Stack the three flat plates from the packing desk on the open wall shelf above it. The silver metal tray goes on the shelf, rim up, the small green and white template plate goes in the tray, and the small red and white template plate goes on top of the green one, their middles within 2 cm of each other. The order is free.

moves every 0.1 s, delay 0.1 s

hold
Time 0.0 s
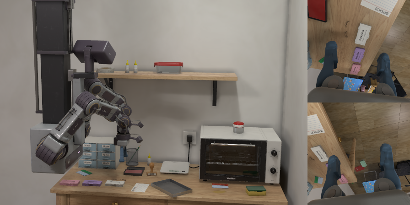C509 R466656754500600500488500401072e431580707 L464656825500600500488500401072e425570786

Le496498504
Le491494511
Le486491518
Le486492519
hold
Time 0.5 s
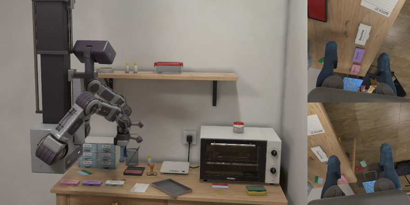C509 R466656754500600500488500401072e431580707 L464656825500600500488500401072e423569789

hold
hold
hold
hold
B503499505
B509496514
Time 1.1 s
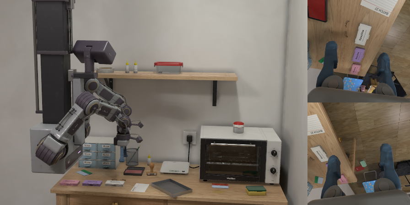C509 R466656754500600500488500401072e431580707 L464656825500600500488500401072e421567792

B516492526
B523489537
B529487547
B535485556
B540483564
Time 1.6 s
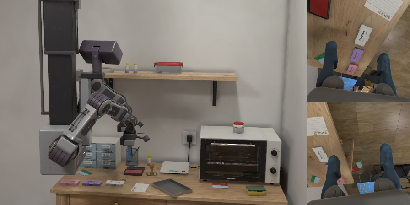C509 R475656758500600500500500400072e444580707 L464656828500600500500500400072e425567790

B544482570
B547481575
B550480579
B552479582
B552479582
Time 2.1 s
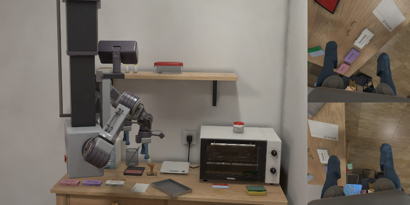C509 R494656769500600500527500404072e476580712 L464656834500600500527500404072e436567787

B551480581
B549481578
B546482574
B542483568
B537484560
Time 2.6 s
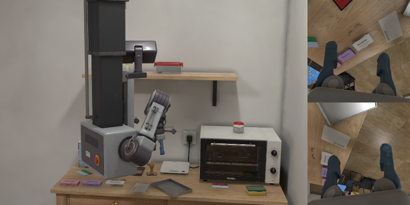C509 R509656787500600500553500415072e509580727 L463656840500600500553500415072e449567788

B532486552
B526488543
B520491532
B513494521
B506497510
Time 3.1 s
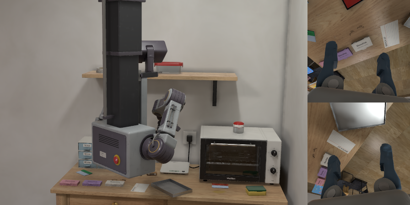C509 R516656798500600500566500425072e526580740 L461656844500600500566500425072e457567790

hold
hold
hold
hold
R506504501501502501460 L495503502500496500460
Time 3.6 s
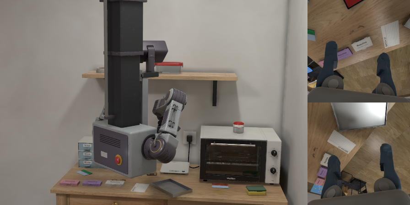C509 R516656799500600500567500426072e528580742 L461656844500600500567500426072e457567790

R512508501502504502460 L490507505499492499460
R522514502503507503460 L483513508499486498460e499502519
R529517504504509503500 L478517511498481498500e503504526
R536522504505511504460 L473519513498478498460e507508530
R540524504507512504460 L471520514498476498460e509510533
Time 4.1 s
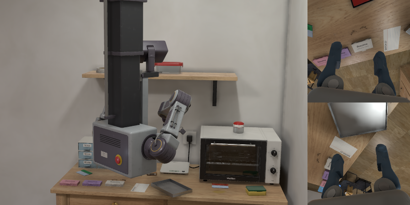C509 R523660800497600504561505421054e533581742 L455660846502600498578497437053e457568795

R542526504507513504460 L470521514499476498460e506512535
R543526505508514504460 L470521514499476498460e497510535
R543526505507514504500 L470521514499476498500e488509534
R543526505508514504500 L470521515499476497500
R543526505508514503500 L470521515500476497500
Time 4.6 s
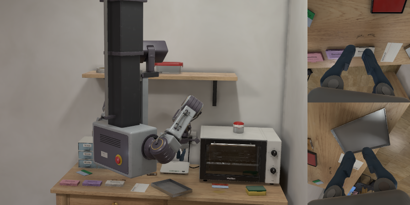C509 R539671802492599514545516412009e547588740 L444669852506600497594493466009e457572809

R543526506508514502500 L470521515500475497500
R544526507508514502500 L470521514500475497500
R544525508508514502500 L470521514500475497500
R544525509508514502500 L471522515501476497500
R544524509509513502500 L471524515501476498500
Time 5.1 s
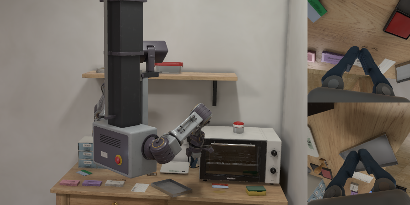C509 R557681805492596526526527407000e557597738 L431677858511599499599489500000e446576822

R545524511509513501500 L471525515501476498500
R544523512509513501500 L470526515501476497500
R544523514508514500500 L470527515501476497500
R544523515509514500500 L470528515501476497500
R544522516509513500500 L470528515502476497500
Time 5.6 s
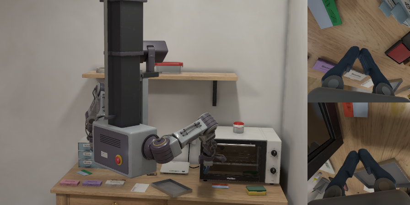C509 R575691809496593538508538408000e564608737 L419688864515599504593485533000e434583831

R543522515509513500500 L471528515502476498500
R540520514508512499500 L471528515502476498500
R535517513507511499500 L473527514502478498500e480526514
R528513511506508499500 L478522512502481498500e486523512
R520509509504506499500 L483517508502486499500
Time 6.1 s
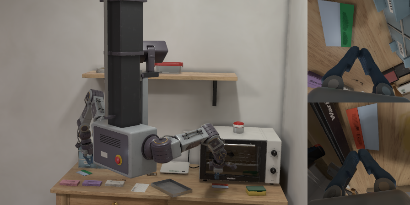C509 R591699815503588547493547412000e566621740 L408699870515598511577481561000e421593837

R512505506503504499500 L490510506
L495505503501496500500
hold
hold
hold
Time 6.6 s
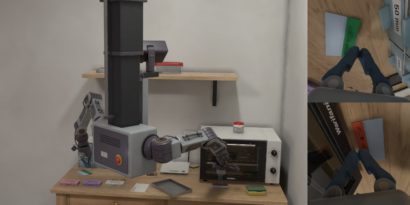C509 R595701817506587550490550414000e566625741 L404702871515598514571480568000e419598839

hold
R501507504 L499510499498500502500
R501514507 L497520499496499505500
R501519510 L497525499496499505500
R501520510 L497522499
R501518509 L499515499
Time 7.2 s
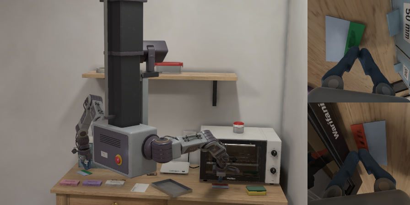C509 R595705819506587550490550414000e564629743 L404708871511599511571485569000e419601841

R501515507 L499508498499500501500
R500510503 L499503493
R500505497 L499503486
R498505485497500500500 L498503481
R496505473494500501500 L498502480
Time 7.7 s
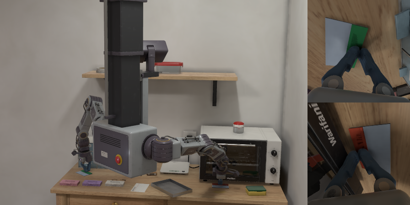C509 R596709821506586550490551414000e561635746 L403710870510599510571486569000e419603842

R495505462491500501500 L498499485
R494505455489500502500 L498496490
R493505452488500502500 L499494495499500501500
R493505452487500502500 L498492498497500503500
R493505452487500502500 L498493498495500505500
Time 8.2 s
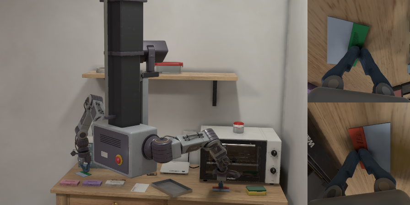C509 R594709807505592540489540409000e567627740 L403709865509599509571487569000e419601841

R493505451487500502500 L498495498494500506500
R492505451487500502500 L498497498493500507500
R492505452487500502500 L498497497493500507500
R493504457488500502500 L498497498493500507500
R495503464490500502500 L498497498494500507500
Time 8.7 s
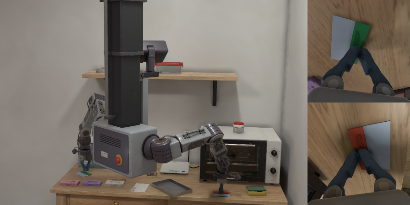C509 R592710789504597525489525404000e570619733 L402707865501600501572499570000e424600842

R496498472492500502500 L498498498494500506500
R496492478493500501500 L498498499495500505500
R497489481493500501500 L499498499496500504500
R497490483493500501500
R498494487
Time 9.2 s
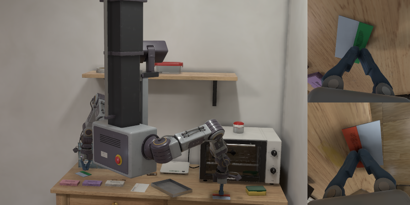C509 R590708778502599514488514402000e570614729 L402706864493600494571509569000e429600843

L500500500499500501500
hold
hold
L500500500
hold
R500500500499500500540 L500500500500500500523
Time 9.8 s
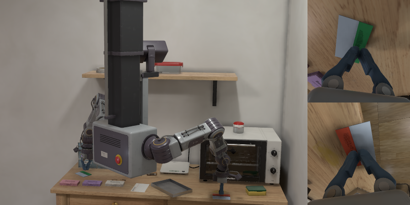C509 R590707776501599511488511401000e570612729 L402706864492599493571511569000e430600843

R500500500500500500540 L500500500
R500500500500500500540
R500500500500500500540
R500500500500500500540
R500500500500500500540
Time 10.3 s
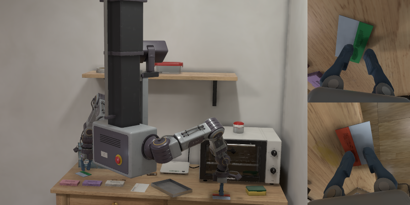C509 R590707776501599511488511401020e570612729 L402706864492599493571511569023e430600843

R500500500500500500540
R500500500500500500532
hold
hold
hold
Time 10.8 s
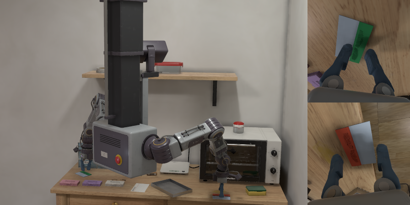C509 R590707776501599511488511401065e570612729 L402706864492599493571511569023e430600843

hold
R501504500 L500503501
R501510501 L501507502
R502515502 L501511503
R501516501 L501513502
R501513501 L500511501
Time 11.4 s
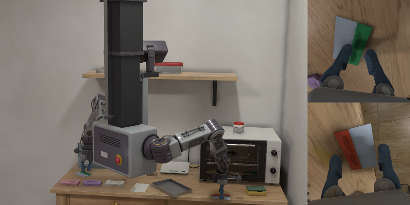C509 R590710776501599510488510401066e570614730 L402708865492599493571511569023e429601844

R500508500
hold
hold
hold
R500500500500500500486 L500500500500500500488
hold
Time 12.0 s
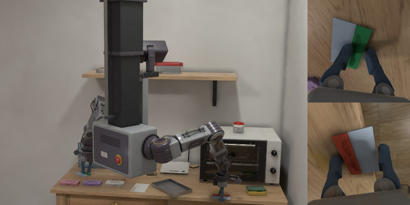C509 R590712776501599511488511401066e570616731 L402711865492599493571511569023e429603845

hold
hold
L500501500
L500501499500500500495
hold
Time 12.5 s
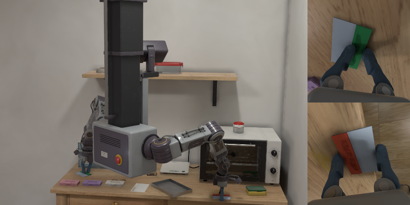C509 R591712776501599511488511401057e570616731 L402710865492599493571511569014e429603845

hold
R500501499499500500490
hold
hold
hold
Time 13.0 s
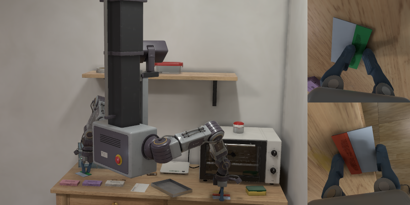C509 R591712776501599510488511401057e570616731 L402710865492599492571511569014e429603845

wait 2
L500488499
L502476499
L514463495500501499500
L529461490
L547470484500502500500
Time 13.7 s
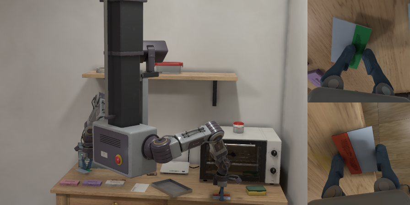C509 R591712776501599510488510401057e570616731 L404703864493599493572510569014e431599843

L559483479499502500500
L567494476499503500500
L570499475499503500500
L571500475499503500500
L571500474499503500500
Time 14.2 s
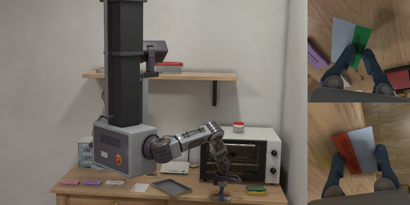C509 R591712776501599510488510401057e570616731 L428697856492599494574510567014e445588835

L570500473499503499500
L570500471500503499500
L569500470500503499500
L569500468500503500500
L567501467499503500500
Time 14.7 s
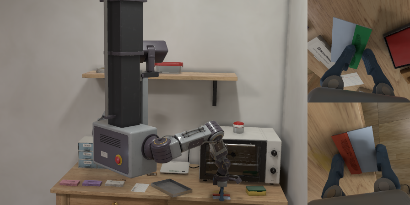C509 R591712776501599510488510401057e570616731 L457697846492600494577510564013e460585828

L567501465499503500500
L566501464499503499500
L566500463500503499500
L565500462500503499500
L565500462
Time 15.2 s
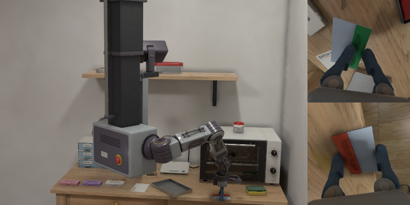C509 R591712776501599510488510401057e570616731 L483697832491599494579510560013e474585817

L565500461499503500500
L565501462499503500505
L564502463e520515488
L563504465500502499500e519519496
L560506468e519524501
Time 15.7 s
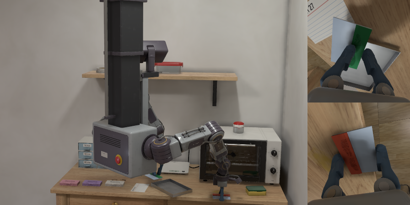C509 R591712776501599510488510401057e570616731 L509698817491599494581511557013e484589808

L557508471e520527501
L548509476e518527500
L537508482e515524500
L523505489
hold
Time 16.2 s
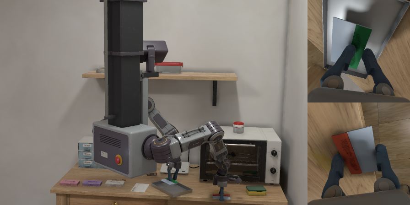C509 R591712776501599510488510401057e570616731 L529701807491599494582510557013e491599808

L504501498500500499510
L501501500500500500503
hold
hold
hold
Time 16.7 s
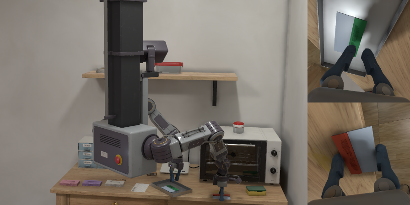C509 R591712776501599510488510401057e570616731 L531701806491599495582510557011e493601808

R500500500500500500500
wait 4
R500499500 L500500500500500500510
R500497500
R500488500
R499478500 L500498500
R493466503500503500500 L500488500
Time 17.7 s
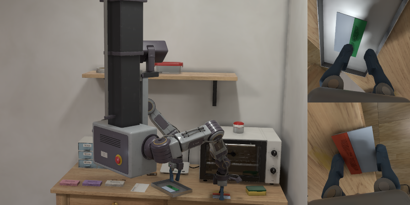C509 R591710776502599510488511401057e570615731 L531701806491599494582510557021e493601808

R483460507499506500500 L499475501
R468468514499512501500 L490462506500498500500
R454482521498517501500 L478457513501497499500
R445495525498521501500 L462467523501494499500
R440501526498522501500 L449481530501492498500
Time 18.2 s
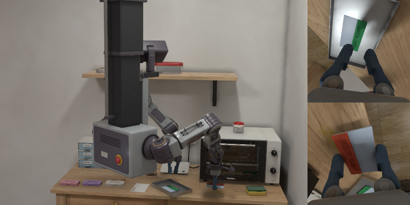C509 R580698781503600509475510404057e567606730 L528689808493600495581509559021e487593808

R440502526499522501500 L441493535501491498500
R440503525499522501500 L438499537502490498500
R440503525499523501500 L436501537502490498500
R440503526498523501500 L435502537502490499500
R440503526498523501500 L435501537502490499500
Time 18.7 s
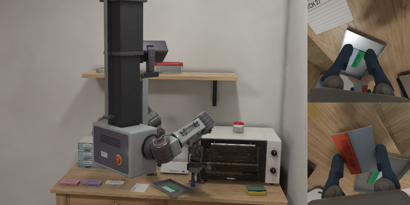C509 R556699791504600506446507416057e561607741 L504686823497600497573505569021e471583817

R440503526499522501500 L436501537502490499500
R442503524499521501500 L437501535502490499500
R446503522499520501500 L440502533502491499500
R456502519500516501500 L450502527502492499500
R467502514500512501500 L462502521502494499500
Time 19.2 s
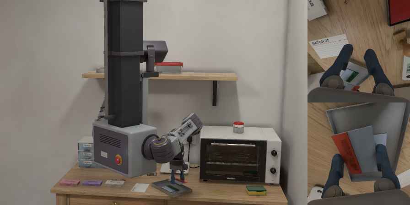C509 R533701801504600503423505436057e549612754 L479687837500600499563501578021e452579824

R480501508500507501500 L477501512
R491500504500504500500 L489501506
R497500501
hold
hold
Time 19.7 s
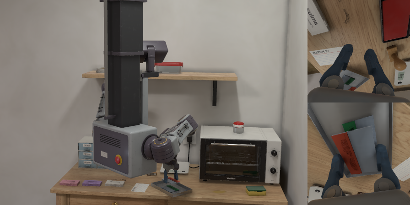C509 R527701804504600502418505443057e543614758 L471687841500600500560500580021e445579826

hold
R501507499
R501514499
R501520499
R501520499500499500500
R500518499
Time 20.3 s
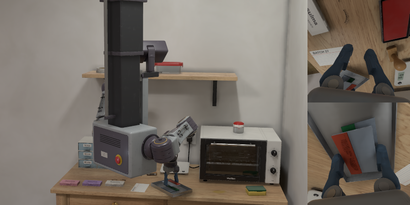C509 R527705804504600502418505443057e543616759 L471687841500600500560500580021e445579826

R501514499
R500509500
hold
hold
hold
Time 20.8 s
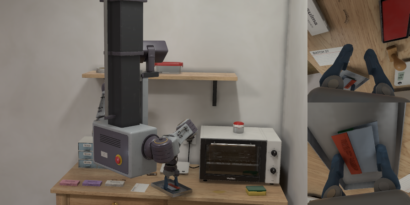C509 R527710803504600502418504442057e543620760 L471687841500600500560500580021e445579826

R500500500500500500510
R500500500500500500508
hold
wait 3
R500499500
R500492500
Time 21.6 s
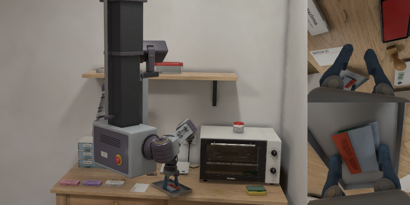C509 R527710803504600502418504442065e543620760 L471687841500600500560500580021e445579826

R499483499
R492474495500500501500
R482471491499500502500
R472478486
R465488482498501503500
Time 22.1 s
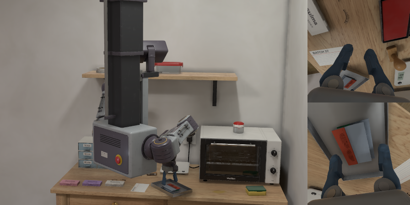C509 R524702802503600502418504442065e544615758 L472687841500600500560500580021e445579826

R467496483
R474499486498501502500
R484499492
R492500496499500501500
hold
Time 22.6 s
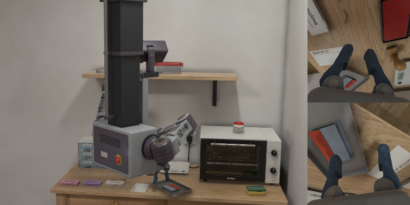C509 R513700796500600500418501443065e542613759 L471687841500600500560500580021e445579826

hold
hold
R501504498500500500460
R503508496500500500460
R503512495500500500460
R503514496
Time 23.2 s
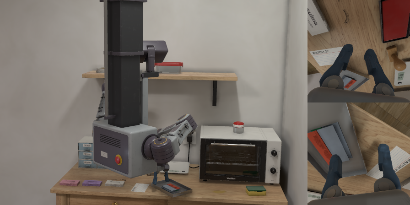C509 R513701796500600500418500443065e543613759 L471687841500600500560500580021e445579826

R502516497500500500461
R501517498
R500518499
R500517500
R500512500
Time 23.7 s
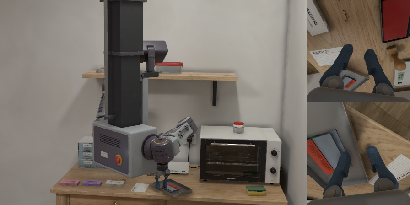C509 R514707794500600500418500443025e543617759 L471687841500600500560500580021e445579826

hold
hold
hold
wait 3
R500500500500500500479
hold
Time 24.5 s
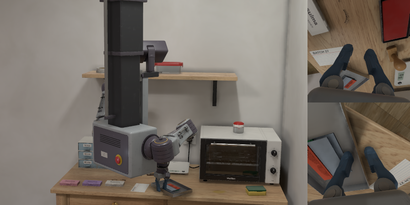C509 R514710794500600500418500443021e543619760 L471687841500600500560500580021e445579826

hold
hold
hold
hold
hold
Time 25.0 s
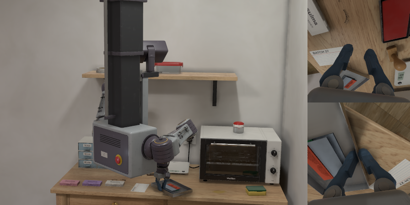C509 R514710794500600500418500443001e543619760 L471687841500600500560500580021e445579826

hold
R500500500501500498500
R500499500503500495500
R501498500506500491500
R501497500509500487500e489498505
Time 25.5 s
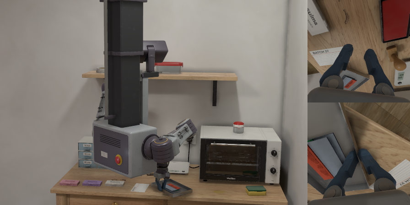C509 R514710794502600501418502443000e542619760 L472687841500600500560500580021e445579826

R501491500511500484500
R501482500511500484500
R504468499509499487500
R510453497e504469489
R519443495502497496500
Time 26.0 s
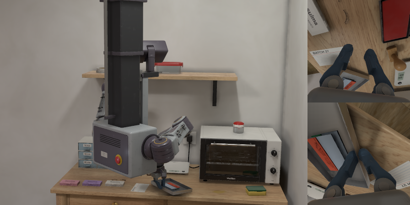C509 R514705794520597514420525445001e538615761 L471687841500600500560500580021e445579826

R528439492500495499500
R534440489500494499500e527455461
R538441488500493500500
R539441487500493500500
R539441488499493500500
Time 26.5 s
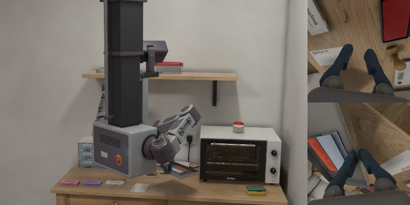C509 R524682791522596518425528440001e547599749 L471687841500600500560500580021e445579826

R539442488499494500500e513464448
R539442488500494499500e508467448
R540442488500493500500e505472450
R540441489500493500500
R540441490500493500500e497478457
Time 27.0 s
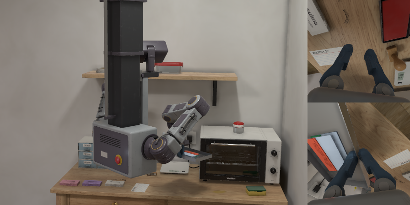C509 R540659786520596520431528434001e553585729 L471687841500600500560500580021e445579826

R540441491500493500500e490478463
R540441492500493500500e486480469
R540441493500493500500
R540440493501493499500
R540441493501493499500
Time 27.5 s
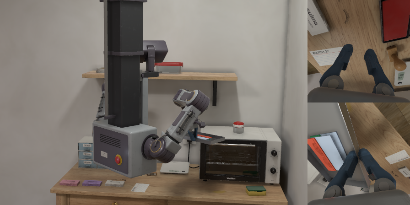C509 R556636782518596521437527427001e550577714 L471687841500600500560500580021e445579826

R539442493501493499500e471483501
R538444494500494499500
R534449495500494499500
R527458496501495499500
R519471497
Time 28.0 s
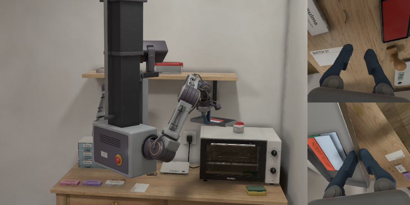C509 R571613780515596522444527421001e540572715 L471687841500600500560500580021e445579826

R511484499
hold
R502497500
hold
hold
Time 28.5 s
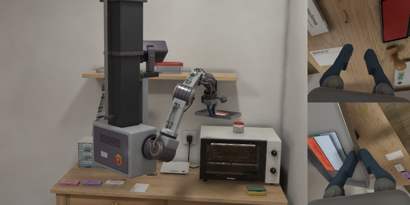C509 R576606779515596523447528420001e535571720 L471687841500600500560500580021e445579826

R500499500 L500499500
R500497500e501497498 L500497500e503496498
R500492500e500492499 L500492500e503491498
R500485500e500485499 L500486500e503485499
R500478500e499479500 L500479500e501479500
R500471501e497474501 L500472500e499473498
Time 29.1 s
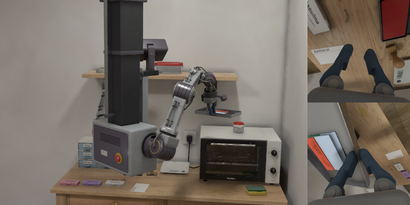C509 R576603779515596523447528420001e535569720 L471684841500600500560500580021e446577825

R500467500e496472503 L500467500e498470497
R500466500e496471503 L500467500e498469497
R500468500e498472501 L500469500e499471499
R501470500e499472500 L500471500e500472500
R501471500e500472500 L500472500e500472500
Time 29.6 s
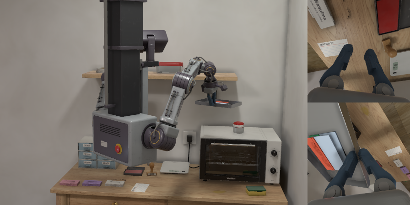C509 R576591779515596523447528420001e534558721 L471672841500600500560500580021e445565824

R500472501e501472499 L500473501e501473501
R500472501e501472499 L500473501e501472501
R500472500e501472499 L500472500e500472501
R500471500e500472499 L500471500e500472500
R500470500e500472500 L500471500e500472499
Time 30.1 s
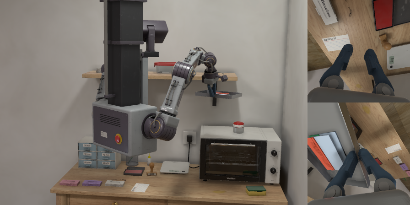C509 R576580779515596523447528420001e534547721 L471660841500600500560500580021e445554824

R500471500e499472500 L500472500e500472500
R501472500e500472499 L500472500e500473500
R501473500e501472498 L500473500e501473501
R500472500e501472499 L500472500e501472501
R500471500e501471499 L500472500e501472501
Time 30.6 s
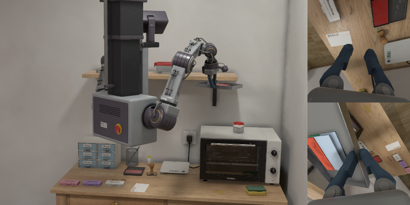C509 R576568779515596523447528420001e534536721 L471649841500600500560500580021e445542824

R500471500e500471499 L501472500e501472501
R500473500e501471498 L500474500e501473502
R500477500e505472495 L500478500e503476505
R500483500e505479495 L500485500e503482504
Re504488496
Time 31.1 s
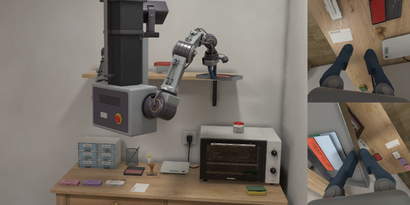C509 R576558779515596523447528420001e534524721 L471639841500600500560500580021e445531825

hold
L500498500
hold
hold
hold
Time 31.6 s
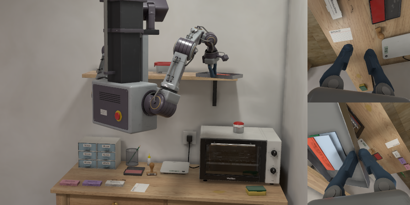C509 R576557779515596523447528420001e535521720 L471637841500600500560500580021e446529826

B501500501
B505498510
B513495524
R501499501 B522492541
B530490554
B536489565
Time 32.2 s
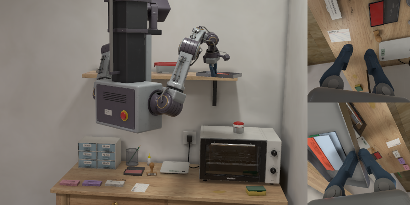C509 R578557790513596524454528416001e541521726 L469637844500600500553500585021e445529826

B539489571
B540488572
B538488570
B534489563
B528491553
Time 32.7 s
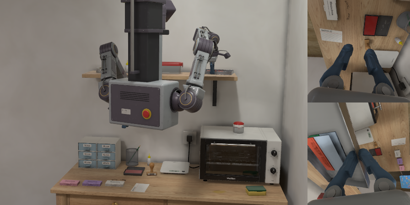C509 R580557827507596527476528407001e560521755 L461637851500600500530499595021e442529827

B521494539
B513496523
hold
hold
hold
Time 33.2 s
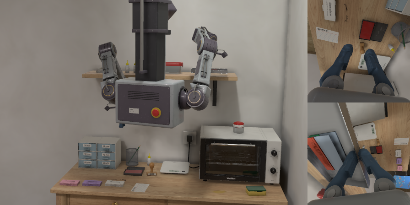C509 R578557841504596528486528405001e566521770 L457637853500600500520500598021e440529828

hold
hold
hold
R502499511
R504499523
R506499540501499500500
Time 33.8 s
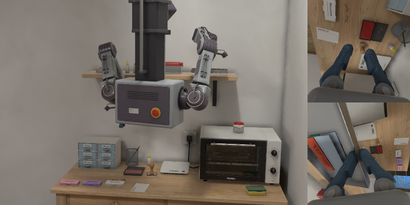C509 R578556841504596528486528405001e566521771 L457637853500600500520500598021e440529828

R507499551501498500500
R507504551501497499500
R506509543
R504514529
R502515516
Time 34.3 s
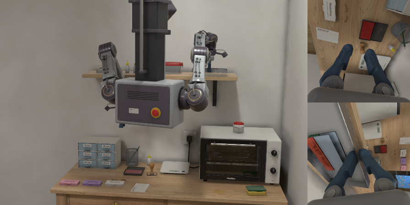C509 R581558858503596527488527404001e559532789 L457637853500600500520500598021e440529828

R501514507
R500512502
R500507500
hold
hold
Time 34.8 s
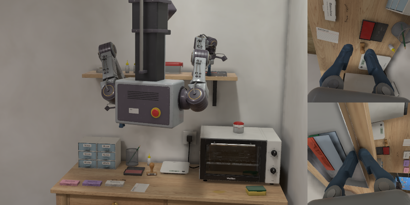C509 R581563862503596528488528405001e560535791 L457637853500600500520500598021e440529828

hold
R500502500500500500511
hold
R500501500
R501497500
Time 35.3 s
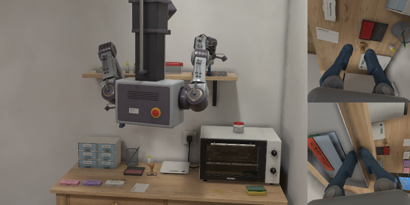C509 R581563862503596528488528405008e560535791 L457637853500600500520500598021e440529828

R501489500
R500479497
R497470488
R494467474
R492473459
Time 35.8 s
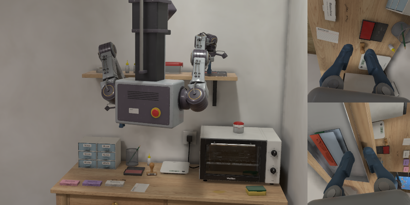C509 R581557861503596528488528405017e559535791 L457637853500600500520500598021e440529828

R490481448500500501500
R488488442
R487491442
R489494451
R491496463
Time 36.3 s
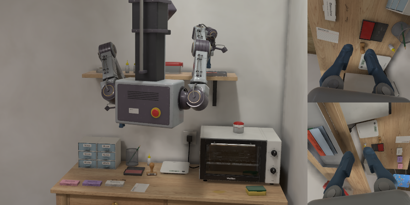C509 R577549842503596529488530405017e560522773 L457637853500600500520500598021e440529828

R495498477
hold
hold
hold
hold
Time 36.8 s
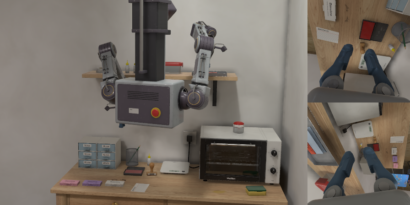C509 R575548833503596529488529405017e562518764 L457637853500600500520500598021e440529828

hold
hold
hold
hold
hold
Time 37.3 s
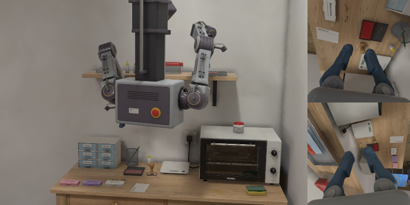C509 R575548833503596528488528405017e562518764 L457637853500600500520500598021e440529828

hold
hold
hold
hold
hold
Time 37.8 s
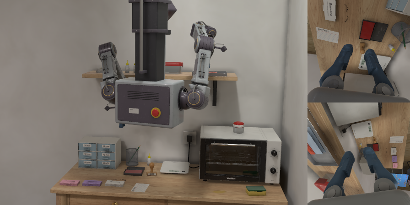C509 R575548833503596528488528405017e562518764 L457637853500600500520500598021e440529828

done
